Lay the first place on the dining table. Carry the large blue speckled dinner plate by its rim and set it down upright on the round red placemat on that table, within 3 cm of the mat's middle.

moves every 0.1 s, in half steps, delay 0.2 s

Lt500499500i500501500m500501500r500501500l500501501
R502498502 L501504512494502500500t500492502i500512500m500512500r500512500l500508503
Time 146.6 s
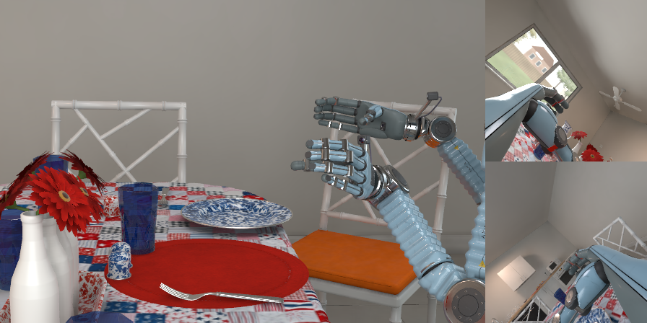C511 R560554698430500429430483569108t516523626i525655627m507655627r489656622l472656603e667613678 L529555565401495491489539592108t516477626i525345627m507345627r489344622l472344603e602614551

R502496504 L505508532484506501500t500490502l500509503
R504492504 L506514552474510502500t500489500i500512500m500512500r500512500l500512501
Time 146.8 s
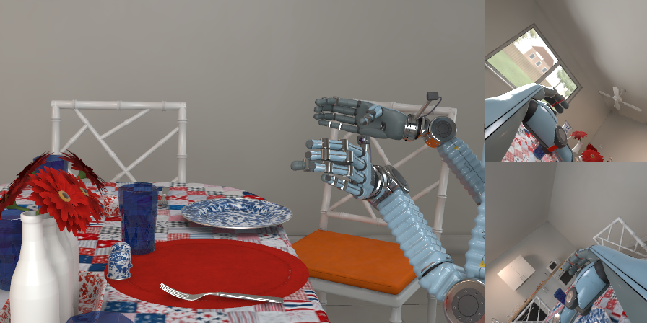C511 R560554698430500429430483569108t516523626i525655627m507655627r489656622l472656603e667613678 L529555565401495491490539591108t516477626i525346627m507345627r489345622l472345604e602614551

R504490506 L508520572464514503500t500490499i500512500m500512500r500512500l500511499
R505488508 L509524586456518504500t500489499i500512500m500512500r500512500l500511499
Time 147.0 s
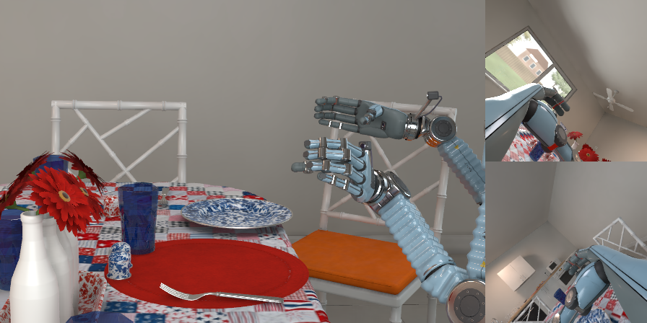C511 R560553699430500429430483569108t516523626i525655627m507655627r489656622l472656603e667613679 L529556570400494494492546588097t516470628i525356627m506356627r489355622l472353607e603614550

R507488509 L510526596452522504500t500491499i500512500m500512500r500512500l500511500e496488470
R507486509 L508528600452522504500t500492499i500512500m500512500r500512500l500512500e486486473
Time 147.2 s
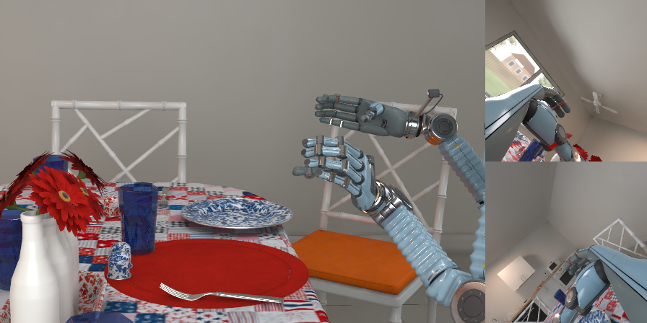C511 R561552699430500429430483569108t516523626i525655627m507655627r489656622l472656603e667613680 L530558579400493500496559581086t516465629i525363627m506363627r489362622l473361606e604613548

R507486509 L508528600452524504500t500492500i500512500m500512500r500512500l500512500
R507486509 L508528600450524506500t500488500i500505500m500510500r500505500l500505500
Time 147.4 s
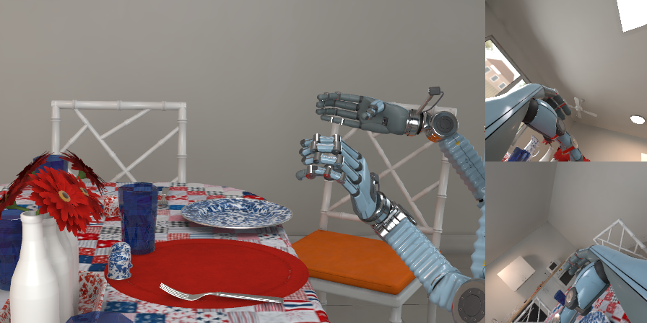C511 R562551701430500429430483569108t516523626i525655627m507655627r489656622l472656603e667612681 L531562590401492510501573569071t516458628i525370627m506370627r489369622l473368606e604612545

R507486509 L508528598450524508500t500488500i500505500m500505500r500505500l500504500
R507486509 L506528598450526508500t500488499i500503500m500503500r500503500
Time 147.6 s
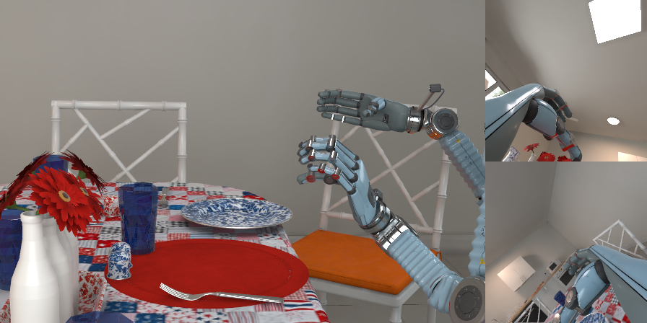C511 R562549702430500429430483569108t516523626i525655627m507655627r489656622l472656603e667611682 L532565602402494519505584554060t516454628i525378627m506378627r489377622l473376606e602611543

R509486509 L506528598450526508500t500497500i500506500m500503500e456476481
R507486509 L508528594449526510500t500496500i500502500m500501500
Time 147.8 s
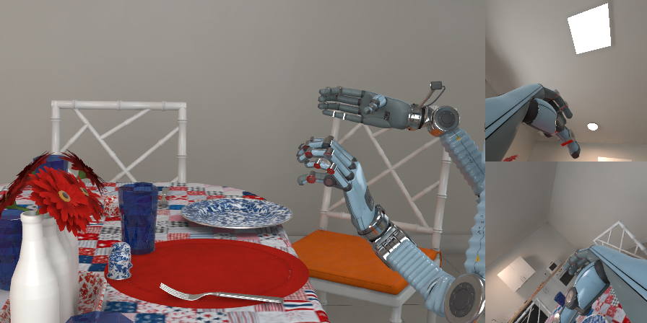C511 R563547703430500429430483569108t516523626i525655627m507655627r489656622l472656603e666611684 L533568613404495529506593537049t516446628i525379627m506381627r489378622l473377606e600610542

R507486509 L507528590449528510500t500495500i500504500m500502500
R507486509 L507526586447528512500t500498500i500499500m500499500
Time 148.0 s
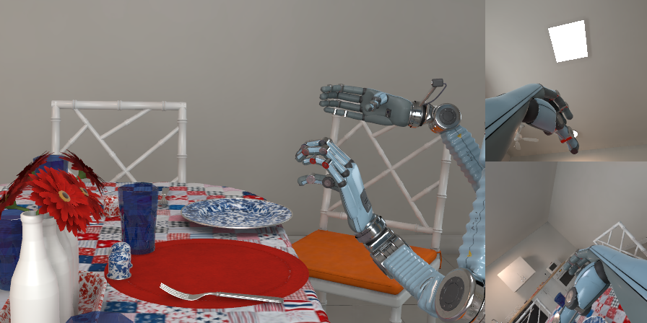C511 R564546704430500429430483569108t516523626i525655627m507655627r489656622l472656603e666610685 L533571624408498538506598518043t516442627i525382627m506382627r489380622l473378606e595607540

R507484509 L507526582445528515500
R507486509 L506524576445530515500
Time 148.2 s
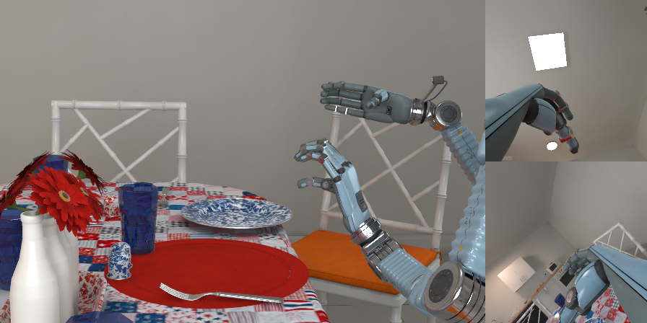C511 R564544705430500429430483569108t516523626i525655627m507655627r489656622l472656603e666609687 L534575634412503548503600498039t516439628i525384627m506383627r489381622l473378606e590604538

R507486509 L506522570445530515500e432436479
R507486509 L505520562443530515500e430428482
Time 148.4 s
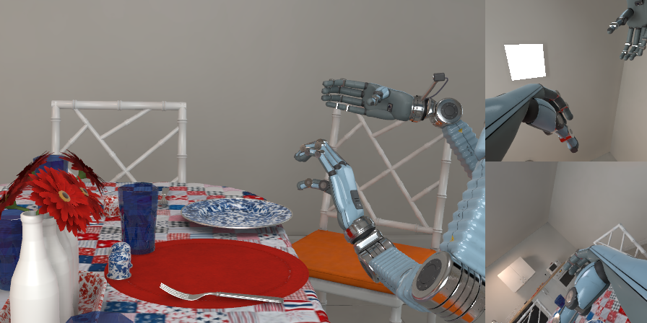C511 R565543706430500429430483569108t516523626i525655627m507655627r489656622l472656603e666608688 L535578644417509555496597477041t516440628i525382627m506382627r489381622l473378606e585600536

R507486509 L505518556443530515500e433422485
R507486509 L506516550443530517500
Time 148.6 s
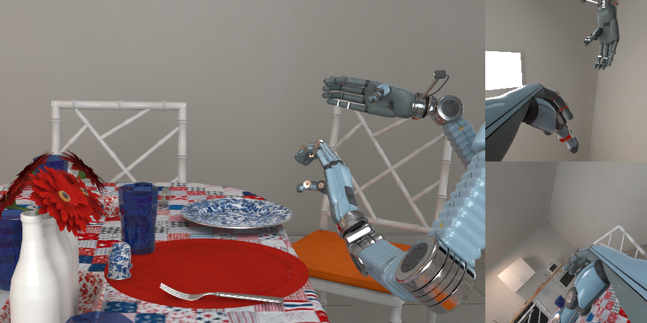C511 R566541707430500429430483569108t516523626i525655627m507655627r489656622l472656603e666608689 L536581651423517561487590458041t516440628i525382627m506382627r489381622l473378606e577594534

R507486509 L508514546441530517500
R507486509 L507514542441528517500
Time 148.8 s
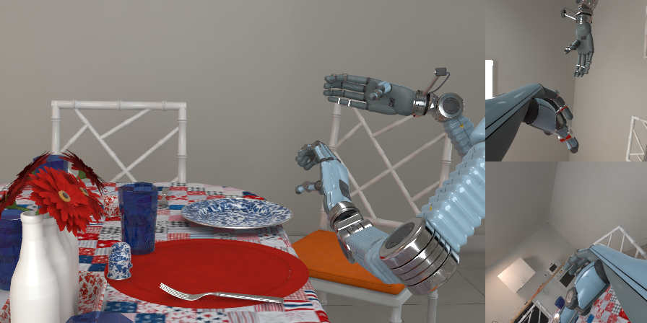C511 R566540708430500429430483569108t516523626i525655627m507655627r489656622l472656603e666607691 L537584657428527564476578441041t516440628i525382627m506382627r489381622l473378606e570586533

R509486509 L507514540441528519500
R507488509 L505514532447526518500
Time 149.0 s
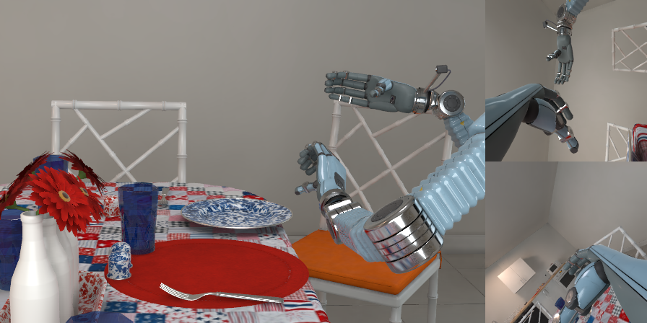C511 R567538709430500429430483569108t516523626i525655627m507655627r489656622l472656603e666606692 L537586662433537565465561429041t516440628i525382627m506382627r489381622l473378606e564577533

R505490508 L502510524455520516500
R504490506 L504508522461516513500
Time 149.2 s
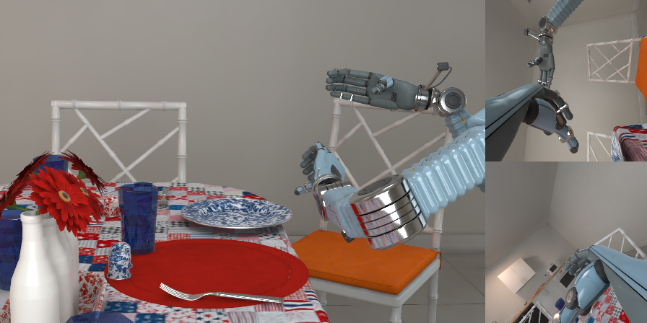C511 R568537710430500429430483569108t516523626i525655627m507655627r489656622l472656603e666605694 L538589666437546562453541422041t516440628i525382627m506382627r489381622l473378606e558569535

R506490505 L506508522463516511500
R504492506 L501510518463514511500
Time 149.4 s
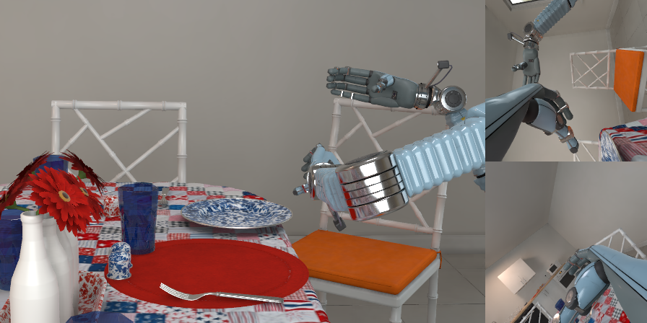C511 R568536711430500429430483569108t516523626i525655627m507655627r489656622l472656603e666604695 L538591669438553558446526420041t516440628i525382627m506382627r489381622l473378606e552560539

R504492506e494498502 L499510514463512513500
R504490506 L503512518461514513500
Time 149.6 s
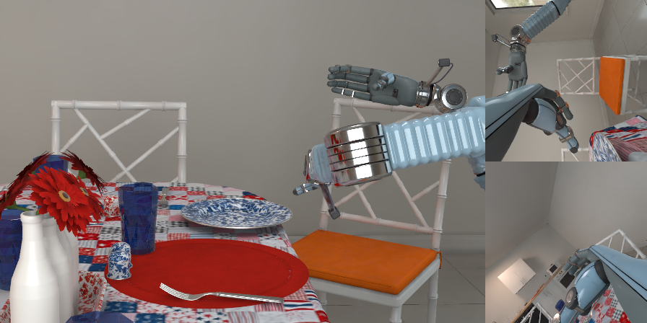C511 R569535712430500429430483569108t516523626i525655627m507655627r489656622l472656603e666603696 L538592671439558554441512420041t516440628i525382627m506382627r489381622l473378606e547549545

R507488507 L506516524453518516500
R507486509 L506522528443520519500
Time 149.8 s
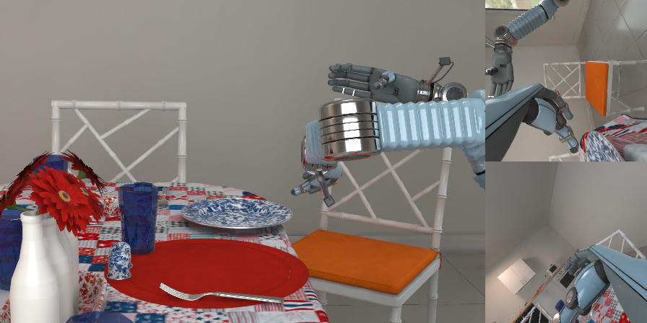C511 R569534713430500429430483569108t516523626i525655627m507655627r489656622l472656603e666603696 L538594672438562548437497423041t516440628i525382627m506382627r489381622l473378606e544540550

R507486509 L504524528440518521500
R507486509 L500526526440516523500
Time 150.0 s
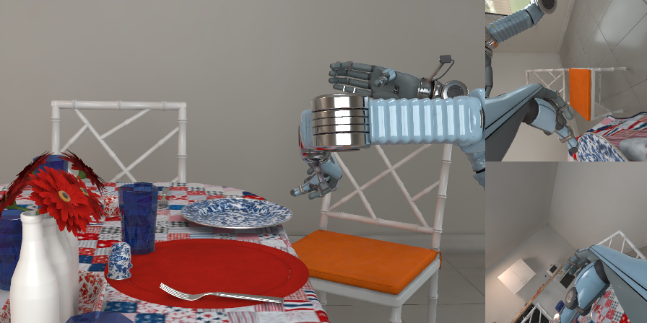C511 R570533714430500429430483569108t516523626i525655627m507655627r489656622l472656603e666602697 L539596674437567540432478430041t516440628i525382627m506382627r489381622l473378606e541539557

R509486509 L500528526440514521500
R509486511 L500528526442512521500
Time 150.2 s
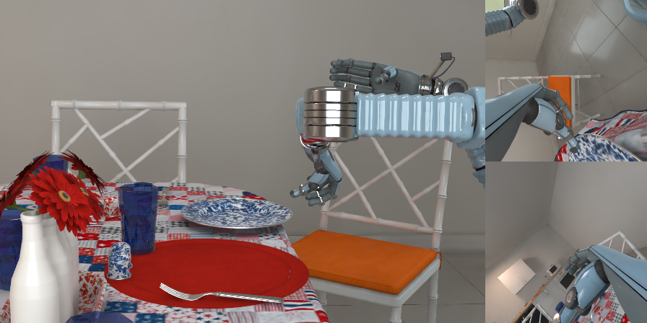C511 R570531715430500429430483569108t516523626i525655627m507655627r489656622l472656603e666601698 L538599677434569529430457442041t516440628i525382627m506382627r489381622l473378606e539537569

R507486511 L500528522445510521500
R507486507 L500526520451508518500
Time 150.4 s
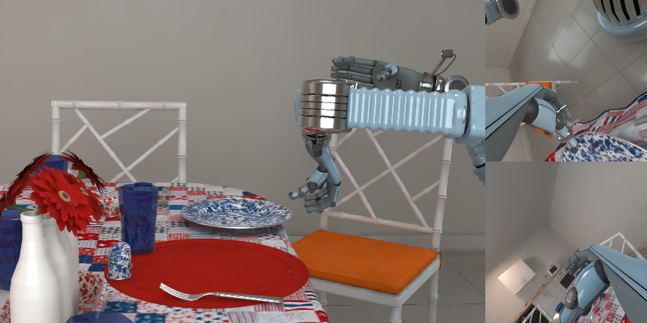C511 R571530716430500429430483569108t516523626i525655627m507655627r489656622l472656603e666600700 L538602680430569516431440459041t516440628i525382627m506382627r489381622l473378606e538535584

R506488505 L499522516461506513500
R504490506 L501518512469504511500
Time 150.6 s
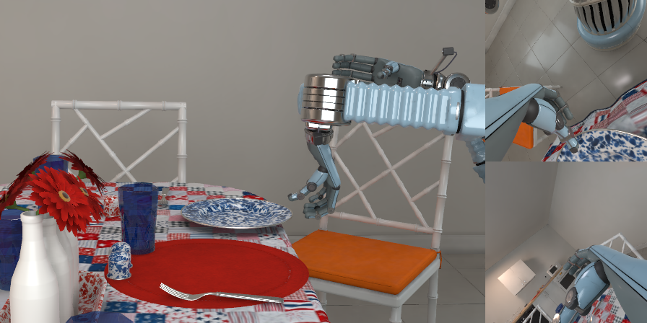C511 R572528717430500429430483569108t516523626i525655627m507655627r489656622l472656603e666599701 L538605681425566505435428475041t516440628i525382627m506382627r489381622l473378606e540534598

R502492504 L501512508479502508500
R502494502 L500508506486502505500
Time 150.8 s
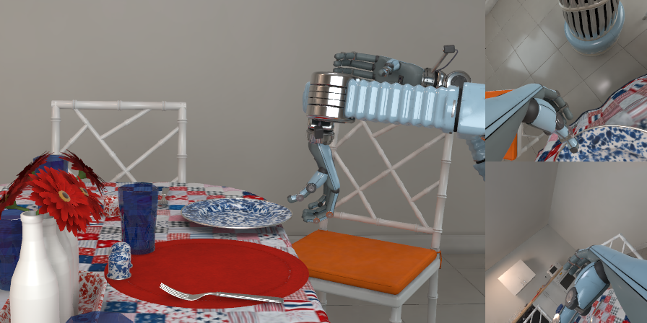C511 R573527718430500429430483569108t516523626i525655627m507655627r489656622l472656603e666598702 L537607683422563498438423487041t516440628i525382627m506382627r489381622l473378606e544534609

hold
hold
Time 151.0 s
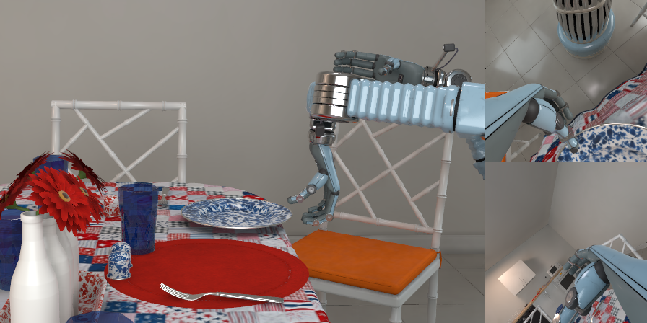C511 R573526718430500429430483569108t516523626i525655627m507655627r489656622l472656603e666598703 L537608684421561494440420494041t516440628i525382627m506382627r489381622l473378606e547535616

hold
hold
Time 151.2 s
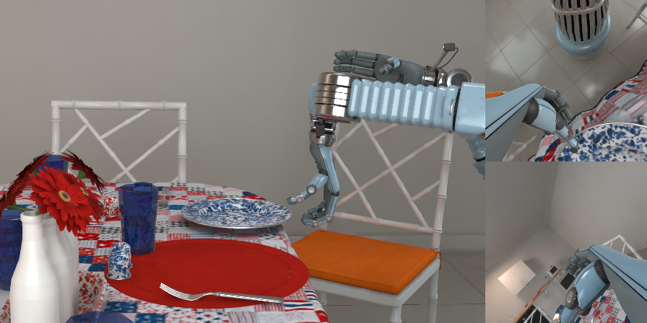C511 R573526718430500429430483569108t516523626i525655627m507655627r489656622l472656603e666597703 L537609684420560493440420495041t516440628i525382627m506382627r489381622l473378606e548535618

L490502497t500499500i500502500m500502500r500502500l500502500
L480506496t500496499i500505500m500505500r500505500l500505500
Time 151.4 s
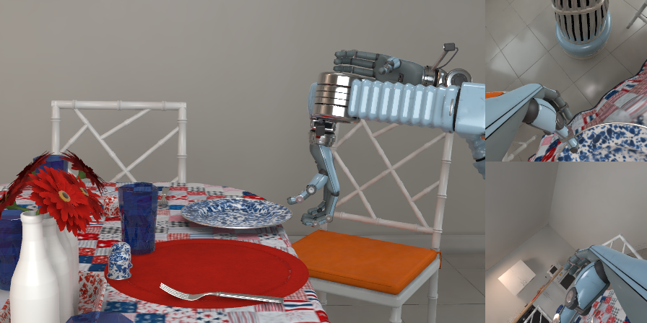C511 R573526718430500429430483569108t516523626i525655627m507655627r489656622l472656603e666597703 L537609684420560493440420495041t516440628i525382627m506382627r489381622l473378606e548535618

L474506496
L474504496t500496499i500505500m500505500r500505500l500505500
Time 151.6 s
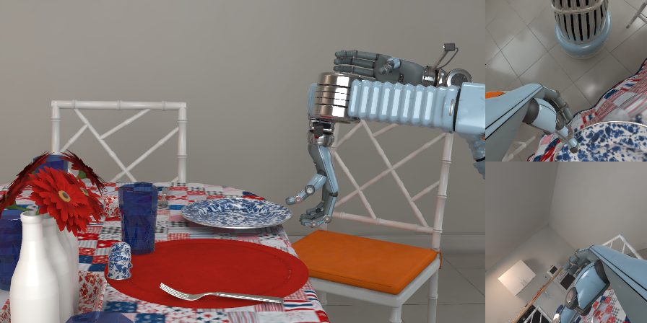C511 R573526718430500429430483569108t516523626i525655627m507655627r489656622l472656603e666598703 L536609683420560493440420495040t516440628i525383627m506383627r489382622l473379606e548536617

L476502496t500495499i500505500m500505500r500505500l500505500
L478500496t500495501i500505500m500505500r500505500l500505500
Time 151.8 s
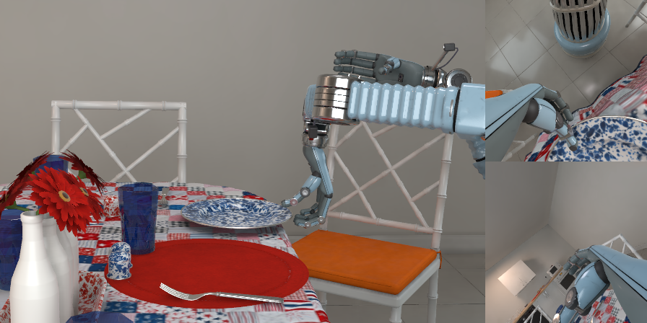C511 R573526718430500429430483569108t516523626i525655627m507655627r489656622l472656603e666598703 L533610683420560493440420495033t516436627i525387627m506386627r489385622l473382606e548536617

L486500497t500495501i500505500m500505500r500505500l500505500
L492500499t500495500i500505500m500505500r500505500l500505500
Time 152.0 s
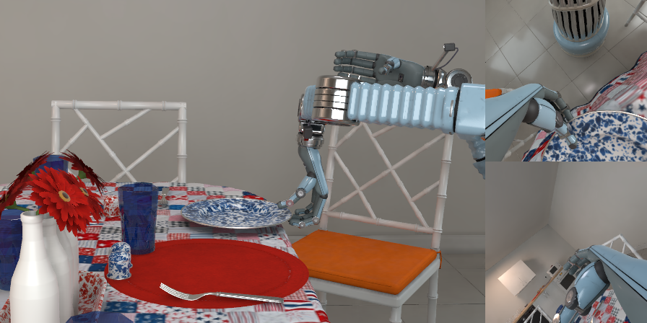C511 R573526718430500429430483569108t516523626i525655627m507655627r489656622l472656603e666598703 L530610682420560493440420495028t516434626i525389627m506389627r489388622l473386606e547537617

L496500500t500495499i500505500m500505500r500505500l500505500
Li500505500m500505500r500505500l500505500
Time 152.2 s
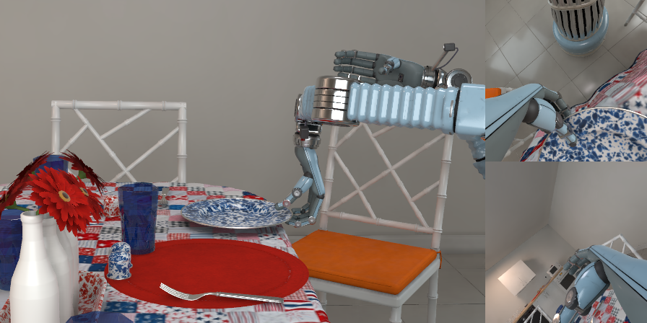C511 R573526718430500429430483569108t516523626i525655627m507655627r489656622l472656603e666598703 L528610682420560493440420495021t516430627i525392627m506392627r489391622l473389606e547537616

Li500505500m500505500r500505500l500505500
Li500505500m500505500r500505500l500505500
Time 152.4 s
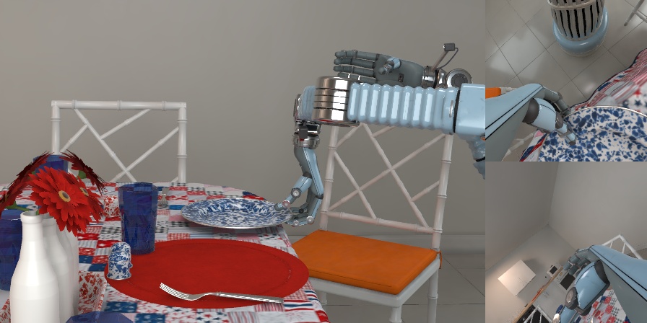C511 R573526718430500429430483569108t516523626i525655627m507655627r489656622l472656603e666598703 L528610682420560493440420495015t516427627i525396627m506395627r489394622l473392606e547537616

Li500505500m500505500r500505500l500505500
Lt500495499i500505500m500505500r500505500l500505500
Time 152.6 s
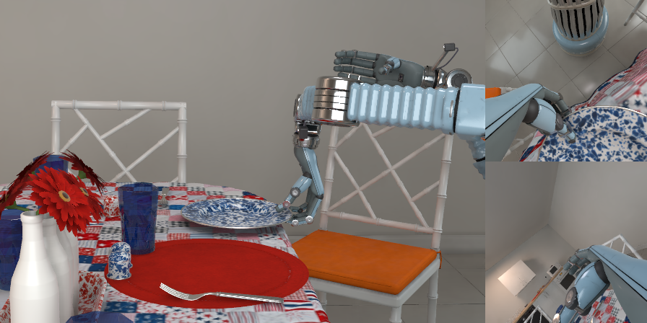C511 R573526718430500429430483569108t516523626i525655627m507655627r489656622l472656603e666598703 L528610682420560493440420495009t517424627i525399627m506398627r489397623l473395606e547537617

Lt500495500i500505500m500505500r500505500l500505500
Li500504500m500505500r500501500l500505500
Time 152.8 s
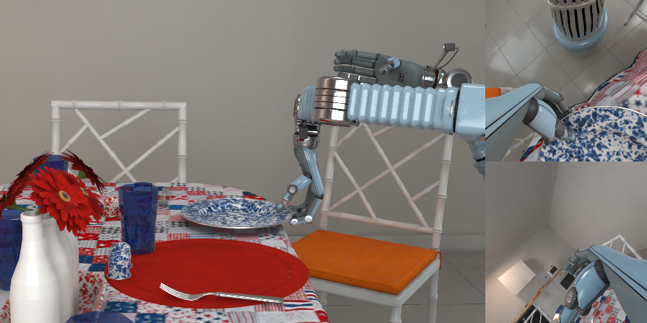C511 R573526718430500429430483569108t516523626i525655627m507655627r489656622l472656603e666598703 L528610682420560493440420495007t517425626i525402627m506401627r489400623l472398606e547537617

Lt500503501i500502500m500501500r500501500l500505500
Lt500497498i499505498m500502498r500502499l500504500
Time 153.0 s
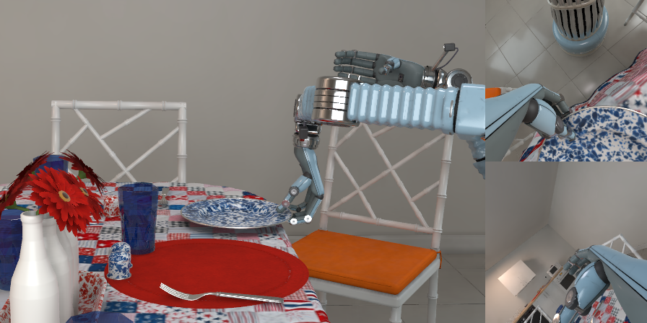C511 R573526718430500429430483569108t516523626i525655627m507655627r489656622l472656603e666598703 L528610682420560493440420495002t516422627i525404628m506404628r489402623l472401606e547537617

Lt501490495i498509496m500504497r500503499
Lt501486494i498509496
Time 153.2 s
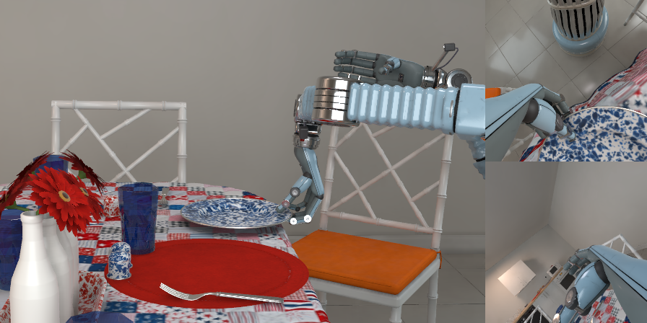C511 R573526718430500429430483569108t516523626i525655627m507655627r489656622l472656603e666598703 L528610682420560493440420495002t516424627i525405628m506404628r489402623l472404606e547537617

Lt502487494i498509497m500504499r500502499l500501500
Lt502489494r500503499
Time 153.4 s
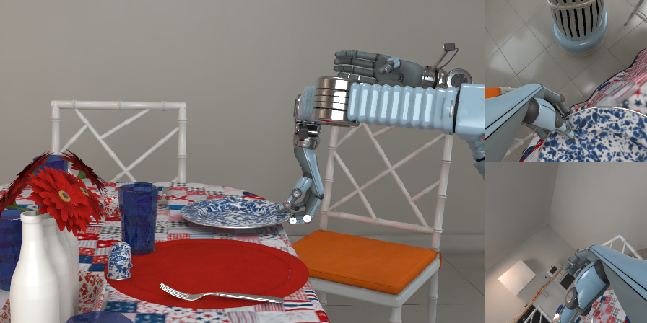C511 R573526718430500429430483569108t516523626i525655627m507655627r489656622l472656603e666598703 L528610682420560493440420495000t516422625i525407627m507405626r489403622l472405606e547537617

L502498498
hold
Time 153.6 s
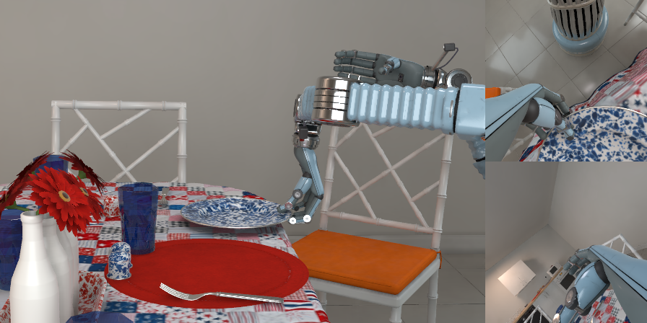C511 R573526718430500429430483569108t516523626i525655627m507655627r489656622l472656603e666598703 L528610682420560493440420495000t516421624i525407627m507405626r489404622l472406606e547537617

Lt501492496i498509496m499505498
Lt501493497
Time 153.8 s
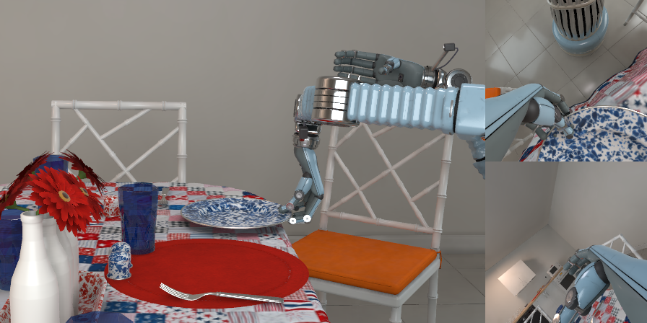C511 R573526718430500429430483569108t516523626i525655627m507655627r489656622l472656603e666598703 L528610682420560493440420495000t517419623i525406627m507405627r489404622l472406606e547537616

L500496500500500502500i498510496e500492502
L502490500499500508500e502482502
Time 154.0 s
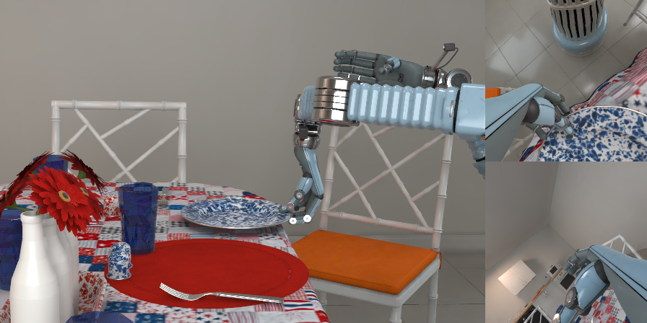C511 R573526718430500429430483569108t516523626i525655627m507655627r489656622l472656603e666598703 L528610682420560493440420495000t517418622i525406627m506405627r489403622l472406606e547537616

L502482500499500516500
L504476500500500524500
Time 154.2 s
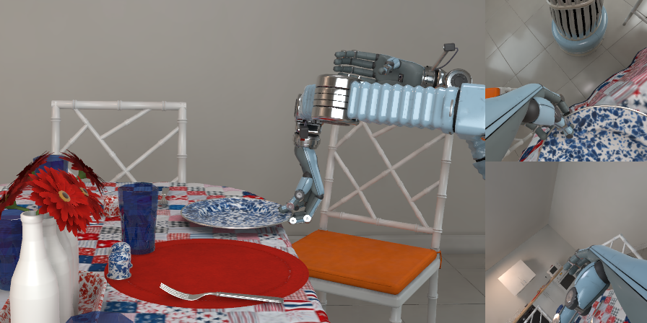C511 R573526718430500429430483569108t516523626i525655627m507655627r489656622l472656603e666598703 L528610682419559493442419495000t517419623i525406627m506405627r489403622l472406606e547536617

L506476500498500528500
L506476500498500530500
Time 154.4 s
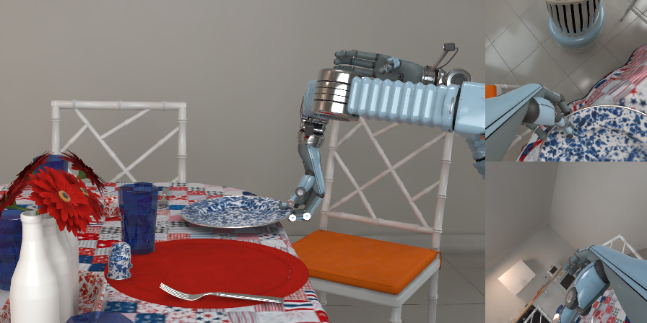C511 R573526718430500429430483569108t516523626i525655627m507655627r489656622l472656603e666598703 L528607682415552493448415496000t517419623i525406627m506405627r489404622l472406606e548534617

L506474500498500530500
L506474500498498530500
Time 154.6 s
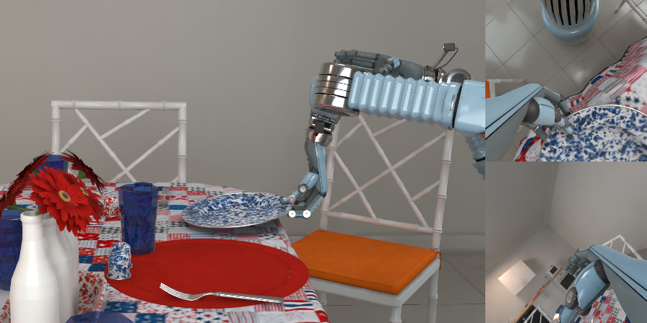C511 R573526718430500429430483569108t516523626i525655627m507655627r489656622l472656603e666598703 L528604682410542493458409497000t517418623i525405627m506405627r489405622l472406606e548532618

L506474502496498530500
L506476500497500532500
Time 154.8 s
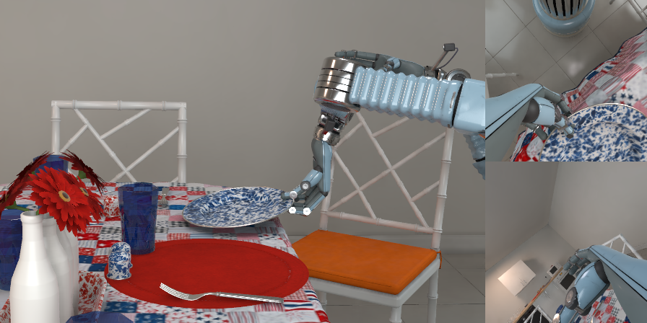C511 R573526718430500429430483569108t516523626i525655627m507655627r489656622l472656603e666598703 L529601682406532492468405497000t518418623i525404627m506404627r489405622l472406606e549529619

L506478500498500530500
L506484500498500524500
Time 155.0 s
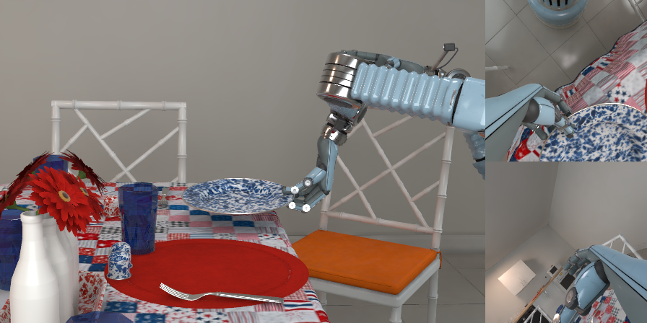C511 R573526718430500429430483569108t516523626i525655627m507655627r489656622l472656603e666598703 L529598682403521491479402498000t518418623i525404627m506404627r489405622l472406606e551527621

L504492500497500518500t499494497i497513495m500506497r500502500
hold
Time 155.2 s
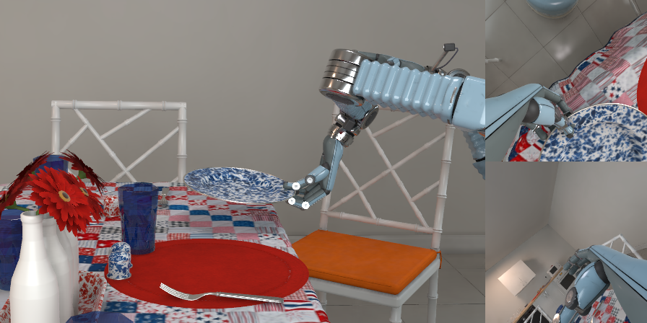C511 R573526718430500429430483569108t516523626i525655627m507655627r489656622l472656603e666598703 L529596682401511491489401499000t518418622i525404627m506404627r489405622l472406606e552526623

hold
hold
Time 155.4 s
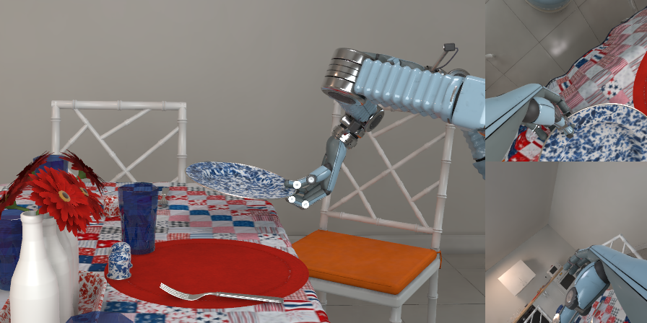C511 R573526718430500429430483569108t516523626i525655627m507655627r489656622l472656603e666598703 L530595682401506491494400500000t517418622i525404627m506404627r489405622l472406606e554526625

L503496484500498502500
L503492468500494500500t500495498r500503499
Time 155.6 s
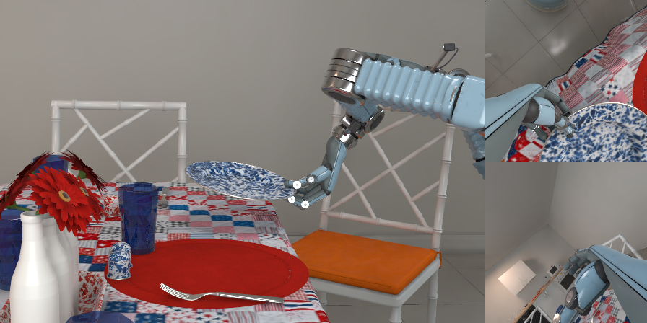C511 R573526718430500429430483569108t516523626i525655627m507655627r489656622l472656603e666598703 L530595682401506491494400500000t517418622i524404627m507404627r489406622l472406606e554526625

L504490448502490496500
L502490430501486492500
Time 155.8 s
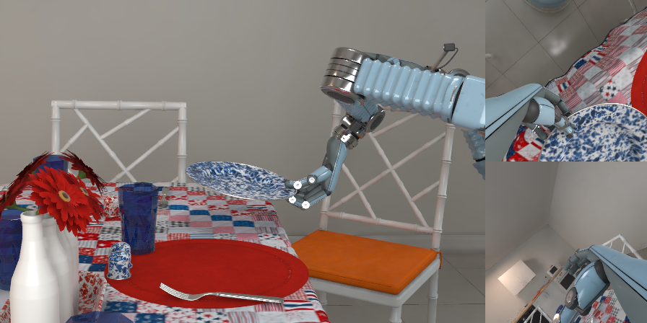C511 R573526719430500429430483569108t516523626i525655627m507655627r489656622l472656603e666598703 L530595680401506490494400500000t517418622i524404627m507404627r489406622l472406606e553526625

L501490414501484490500e469478434
L500490404501482490500e470476426
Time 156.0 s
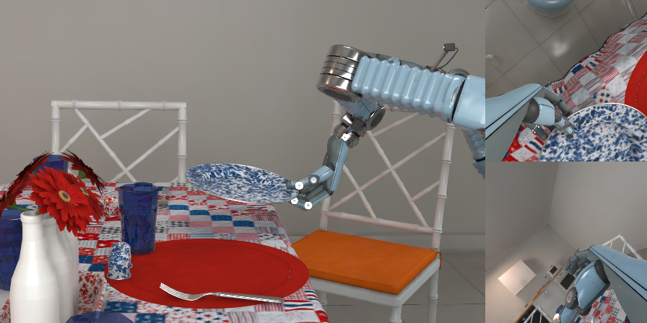C511 R573526719430500429430483569108t516523626i525655627m507655627r489656622l472656603e666598703 L530594673401510486491400498000t517419623i524404627m507405627r489407622l472406606e551524620

L498492400501480492500e472484422
L494494400502478496500e475486420
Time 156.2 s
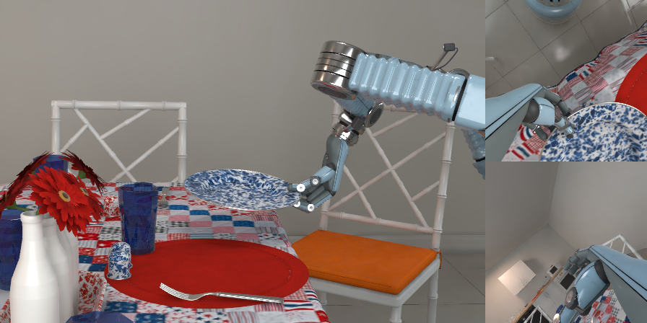C511 R573526718430500429430483569108t516523626i525655627m507655627r489656622l472656603e666598703 L531593663403515481486401497000t517419623i524404627m507405627r489407622l472406606e547522613

L488498399500478498500e482490423
L482502399498478500500e486494425
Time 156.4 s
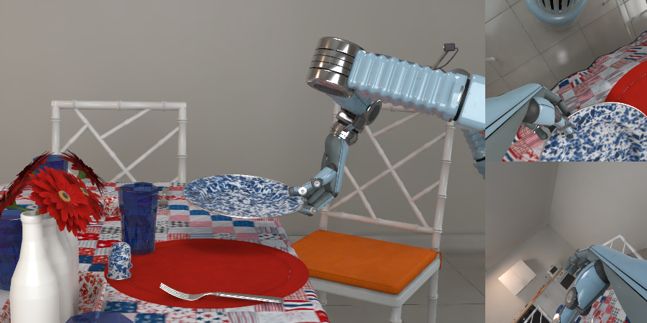C511 R573526718430500428430483569108t516523626i525655627m507655627r489656622l472656603e666598703 L530593652405518474483402494000t517419623i524404627m507405627r489407622l472406606e544520604

L474506402498476502500e490496427
L466508408498476502500
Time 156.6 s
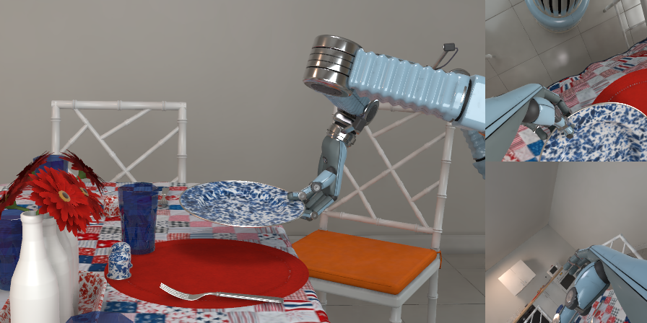C511 R573526718430500429430483569108t516523626i525655627m507655627r489656622l472656603e666597703 L529593640408520466482402493000t517419623i524404627m507405627r489407622l472406606e542519595

L457510421498476502500
L452514434498478502500
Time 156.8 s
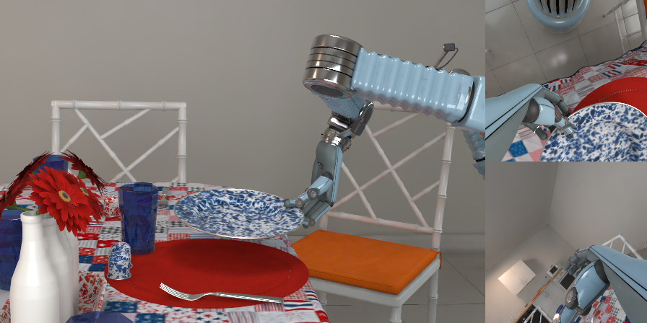C511 R573526718430500429430483569108t516523626i525655627m507655627r489656622l472656603e666598703 L526594629411520458483402491000t517419623i524404627m507405627r489407622l472406606e541518586

L450514452498480502500
L453514468498484502500
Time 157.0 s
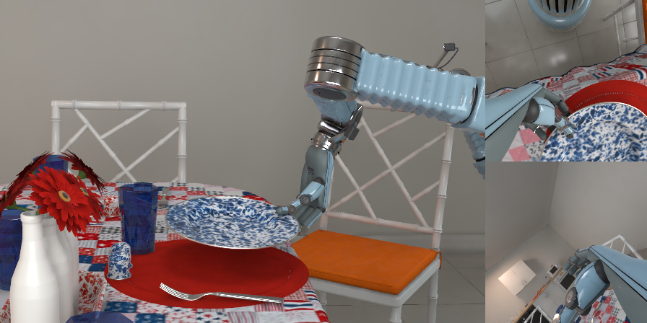C511 R573526718430500429430483569108t516523626i525655627m507655627r489656622l472656603e666598703 L521595620415520450483402490000t517419623i524404627m507405627r489407622l472406606e540519578

L460512483498488504500
L471510492498492502500
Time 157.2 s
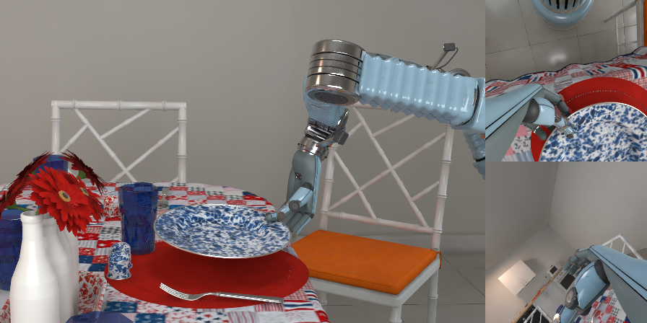C511 R573526718430500429430483569108t516523626i525655627m507655627r489656622l472656603e666598703 L516597615419520444484402489000t517419623i524404627m507405627r489407622l472406606e540520573

L486512497502496498500
L496514498507500493500t499495498m499507497
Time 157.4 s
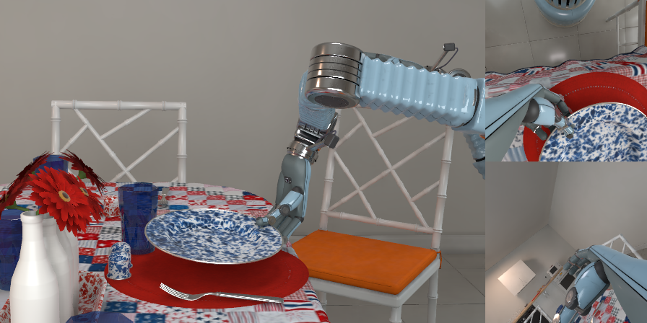C511 R573526718430500429430483569108t516523626i525655627m507655627r489656622l472656603e666598703 L512599613422519441485402488000t517419623i524404627m507405627r489407622l472406606e540521573

L500512498509500489500
L500508498511500485500
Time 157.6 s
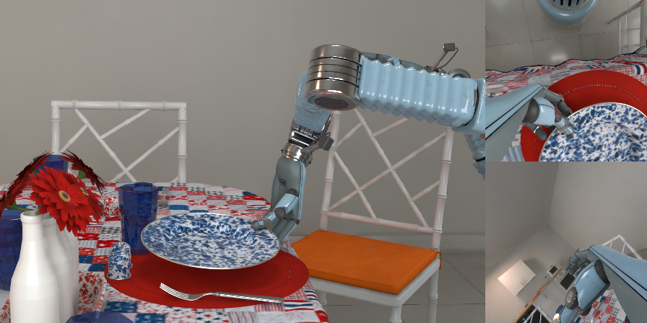C511 R573526718430500429430483569108t516523626i525655627m507655627r489656622l472656603e666598703 L510601613423523441482403486000t517419623i524404627m506405627r489407622l472406606e540522572

L500506500514500479500
L500508498518500476500
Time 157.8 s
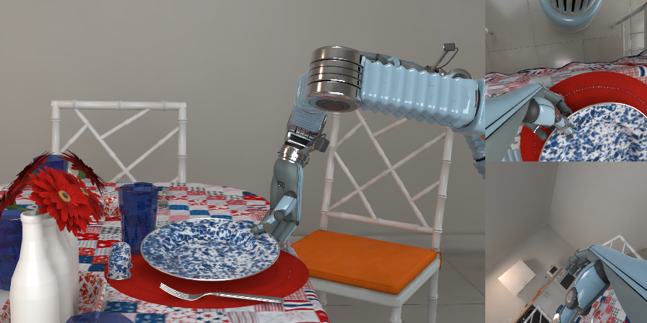C511 R573526718430500429430483569108t516523626i525655627m507655627r489656622l472656603e666598703 L510602613424529442477404482000t517419623i524404627m506405627r489407622l472406606e540522570

L498506496520500474500e506496469
L498504496522500472500
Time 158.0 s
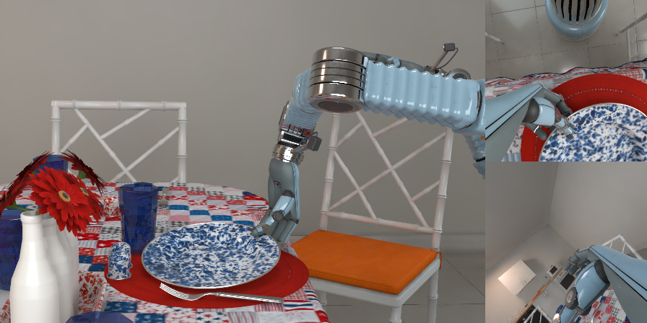C511 R573526718430500429430483569108t516523626i525655627m507655627r489656622l472656603e666598703 L511604613428540444468408476000t517419623i524405627m506406626r489407622l472406606e541523567

L498502498522500472500
L498502496520500474500
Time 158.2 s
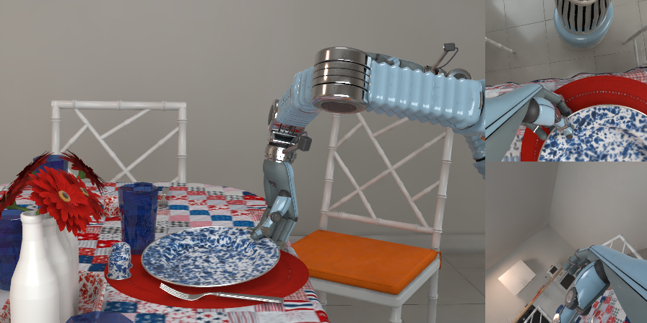C511 R573526718430500429430483569108t516523626i525655627m507655627r489656622l472656603e666598703 L510605613433552448459415468000t516419623i524406627m506406626r489407622l472406606e541522563

L496500496518500478500
L496500496517500483500
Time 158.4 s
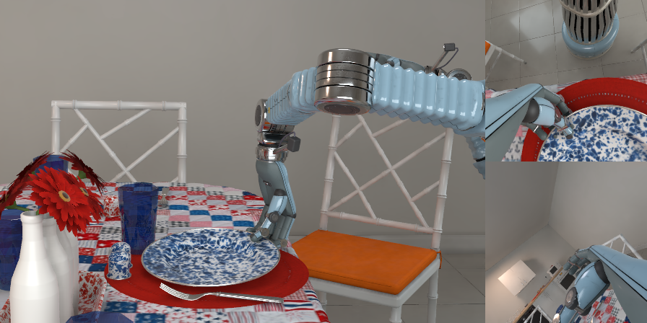C511 R573526718430500429430483569108t516523626i525655627m507655627r489656622l472656603e666598703 L511606613439563453450423462000t516419623i524406627m506406626r489406622l472406606e542523560

L498500500509500489500
hold
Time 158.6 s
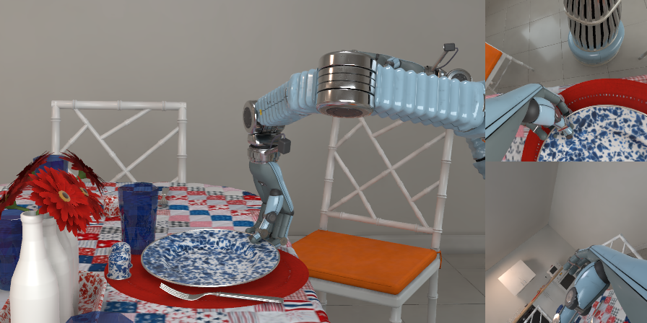C511 R573526718430500429430483569108t516523626i525655627m507655627r489656622l472656603e666598703 L510606613444571457444429457000t516419623i524406627m506406627r489405622l472406606e543523557

hold
hold
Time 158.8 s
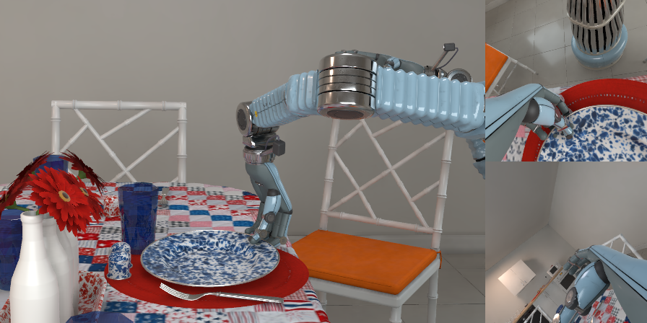C511 R573526718430500429430483569108t516523626i525655627m507655627r489656622l472656603e666598703 L510607613446574459442432455000t516419623i524406627m506406627r489405623l472406606e543524557

L500498498502500498500t501490497i499509496m500504497
L500496498t500498502i500503499m500501499r500501499
L500494498t500501500i500499500m500499500r500499500l500499500
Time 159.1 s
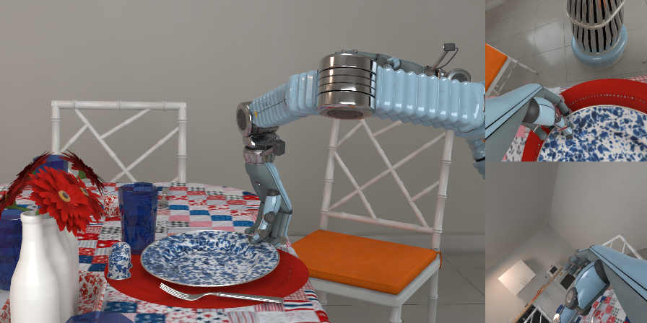C511 R573526718430500429430483569108t516523626i525655627m507655627r489656622l472656603e666598703 L510607613446573459442432455000t516419623i524406627m506406627r489405623l472406606e543524557

Lt500503501i500497500m500497500r500497500l500496500
L500496500t500505500i500496499m500496499r500496500l500494500
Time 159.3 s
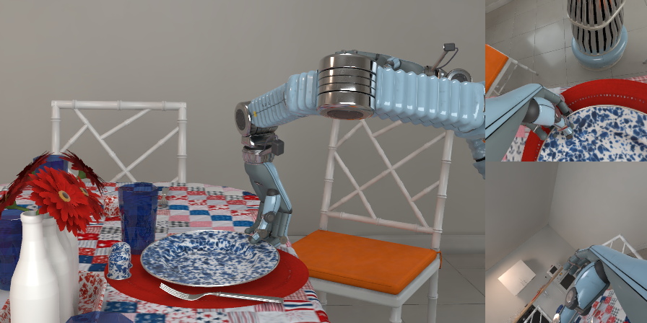C511 R573526718430500429430483569108t516523626i525655627m507655627r489656622l472656603e666598703 L510606613447574459441433455000t516419623i525405628m506405627r489405623l472406606e543524557

L502494502t500521504i500481500m500478500r500480500l500474500
L506494503t500539503i499463498m500467500r500468499l500464501
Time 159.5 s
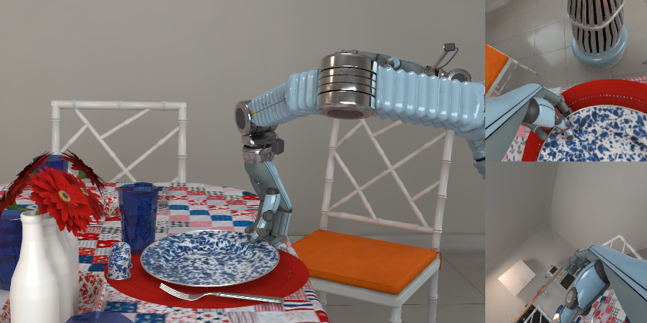C511 R573526718430500429430483569108t516523626i525655627m507655627r489656622l472656603e666598703 L510606613447574459441433455001t516421624i525403628m506404627r489403623l472405606e543524556

L508496505t500536502i499470501m500463499r500457495l500466500
L511496507t500520500i499477498m501478499r500473497l501480498
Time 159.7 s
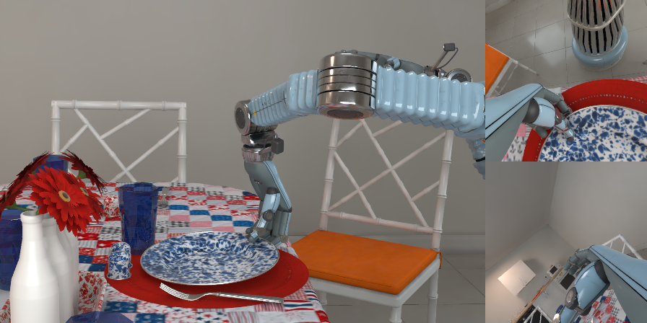C511 R573526718430500429430483569108t516523626i525655627m507655627r489656622l472656603e666598703 L510606613447574459441433455011t516426625i525398628m506398627r489397623l472397607e543524556

L517500511t500504500i500492500m501484499r500492499
L521502514i501496499m501488499r500504502
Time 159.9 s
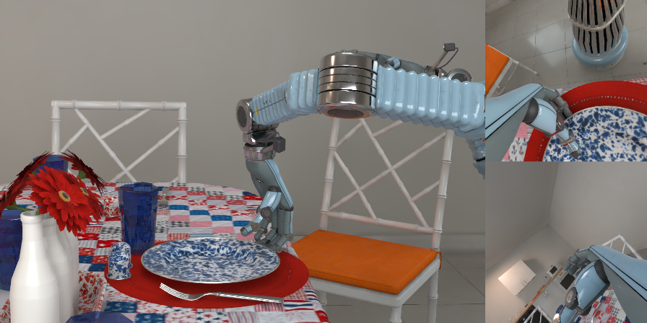C511 R573526718430500429430483569108t516523626i525655627m507655627r489656622l472656603e666598703 L511605613447574459441433455063t516453628i524371628m506375628r489371623l472370608e543524556

L525500516i501497499r500506502l500499500
L530496520m500491499r500503501
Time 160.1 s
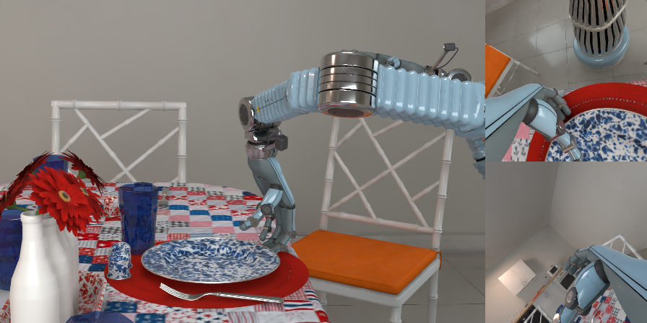C511 R573526718430500429430483569108t516523626i525655627m507655627r489656622l472656603e666598703 L512604614447574459441433454075t516458627i524366627m506367627r489359621l473363606e543523556

L534486523i501498500
L536470525i500501501
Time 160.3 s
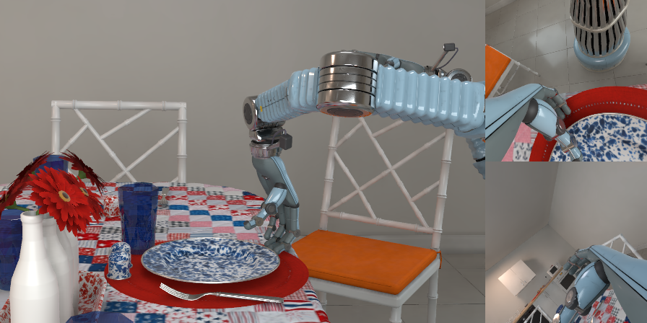C511 R573526718430500429430483569108t516523626i525655627m507655627r489656622l472656603e666598703 L514604616447574459442433454076t516457628i525365627m507364627r489363622l473362606e543523557

L534454525m500503501e503474512
L532444523i500502500m500507501e503474512
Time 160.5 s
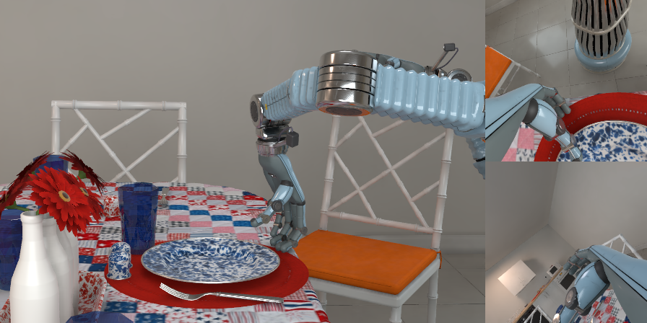C511 R573526718430500429430483569108t516523626i525655627m507655627r489656622l472656603e666598703 L518603619447574459441433455079t516457628i525363627m507358626r489364622l473362606e543523558

L530436522i500501500m500507501e504476506
L523440516
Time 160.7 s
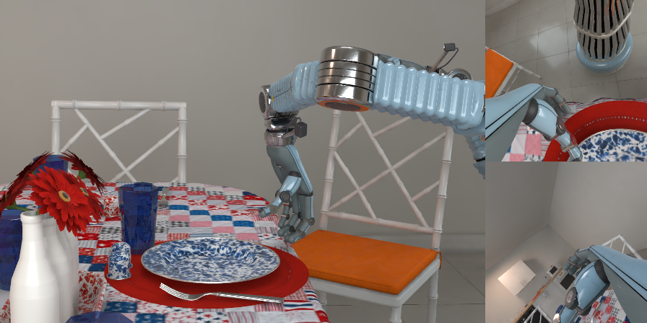C511 R573526718430500429430483569108t516523626i525655627m507655627r489656622l472656603e666598703 L522598622447574459441433455079t516457628i525364627m507358626r489364622l473362606e543520559

R502498500 L519446514m500502500
L513462509
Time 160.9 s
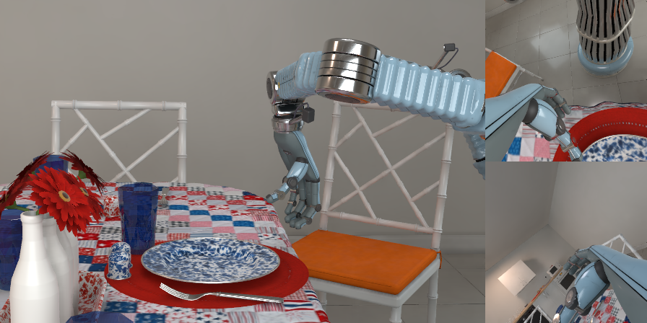C511 R573526718430500429430483569108t516523626i525655627m507655627r489656622l472656603e666598703 L525591624447574459441433455076t516457628i525365627m506363627r489364622l473362606e543517559

L506476505
L504486502
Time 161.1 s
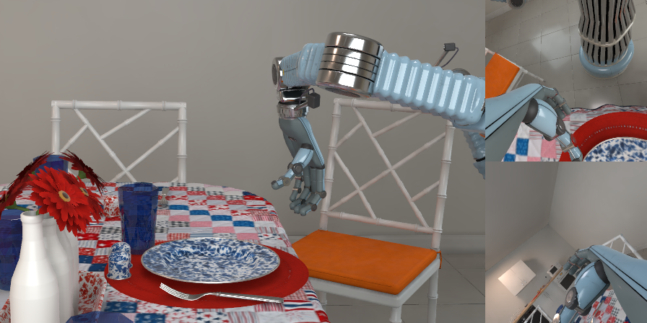C511 R573526718430500429430483569108t516523626i525655627m507655627r489656622l472656603e666597703 L527585626447574459441433455075t516457628i525365627m506365627r489364622l473362606e544515560

hold
L500500500
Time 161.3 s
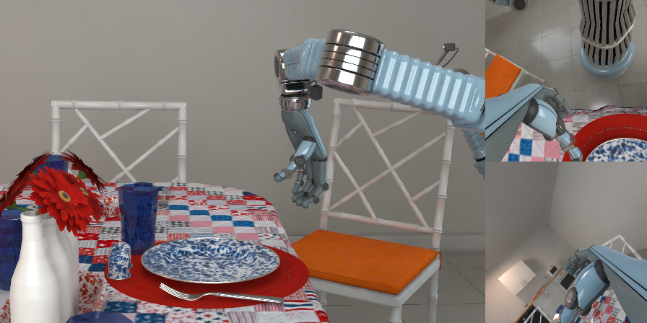C511 R573526719430500429430483569108t516523626i525655627m507655627r489656622l472656603e666597703 L528582627447574459441433455075t516457628i525365627m506365627r489364622l473362606e544515560

hold
R500500498
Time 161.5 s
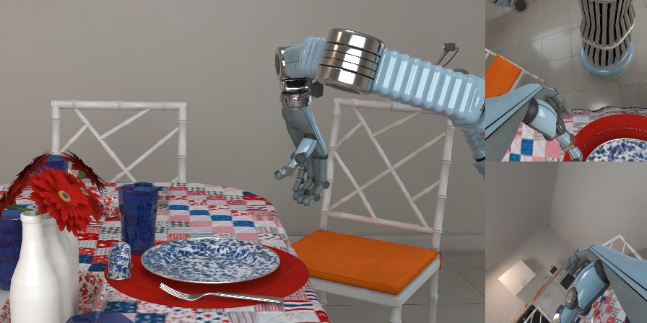C511 R573526718430500429430483569108t516523626i525655627m507655627r489656622l472656603e666597703 L528581627447574459441433455075t516457628i525365627m506365627r489364622l473362606e544514560

hold
hold
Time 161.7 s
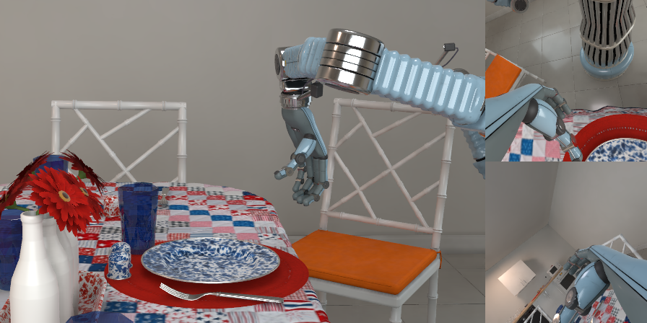C511 R573526718430500429430483569108t516523626i525655627m507655627r489656622l472656603e666597703 L528581627447574459441433455075t516457628i525365627m506365627r489364622l473362606e544514560

hold
hold
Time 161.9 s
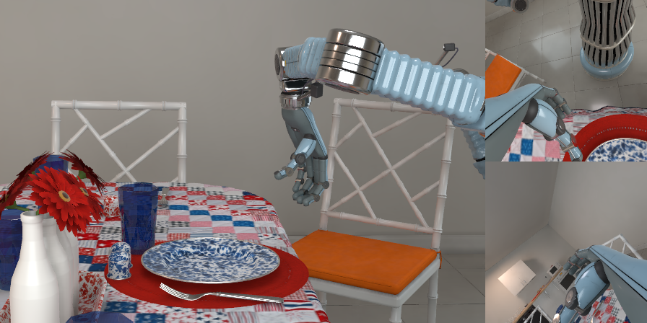C511 R573526718430500429430483569108t516523626i525655627m507655627r489656622l472656603e666598703 L528581627447574459441433455075t516457628i525365627m506365627r489364622l473362606e544514560

hold
hold
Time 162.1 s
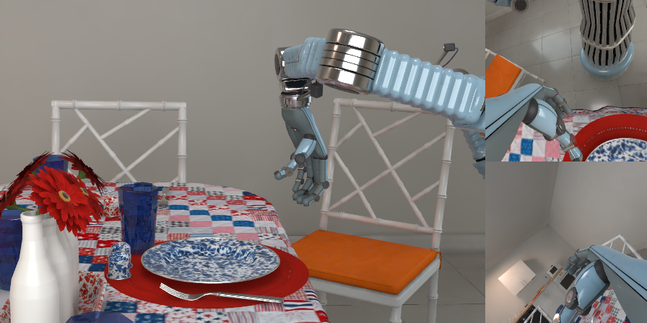C511 R573526718430500429430483569108t516523626i525655627m507655627r489656622l472656603e666598703 L528581627447574459441433455075t516457628i525365627m506365627r489364622l473362606e544514560

done
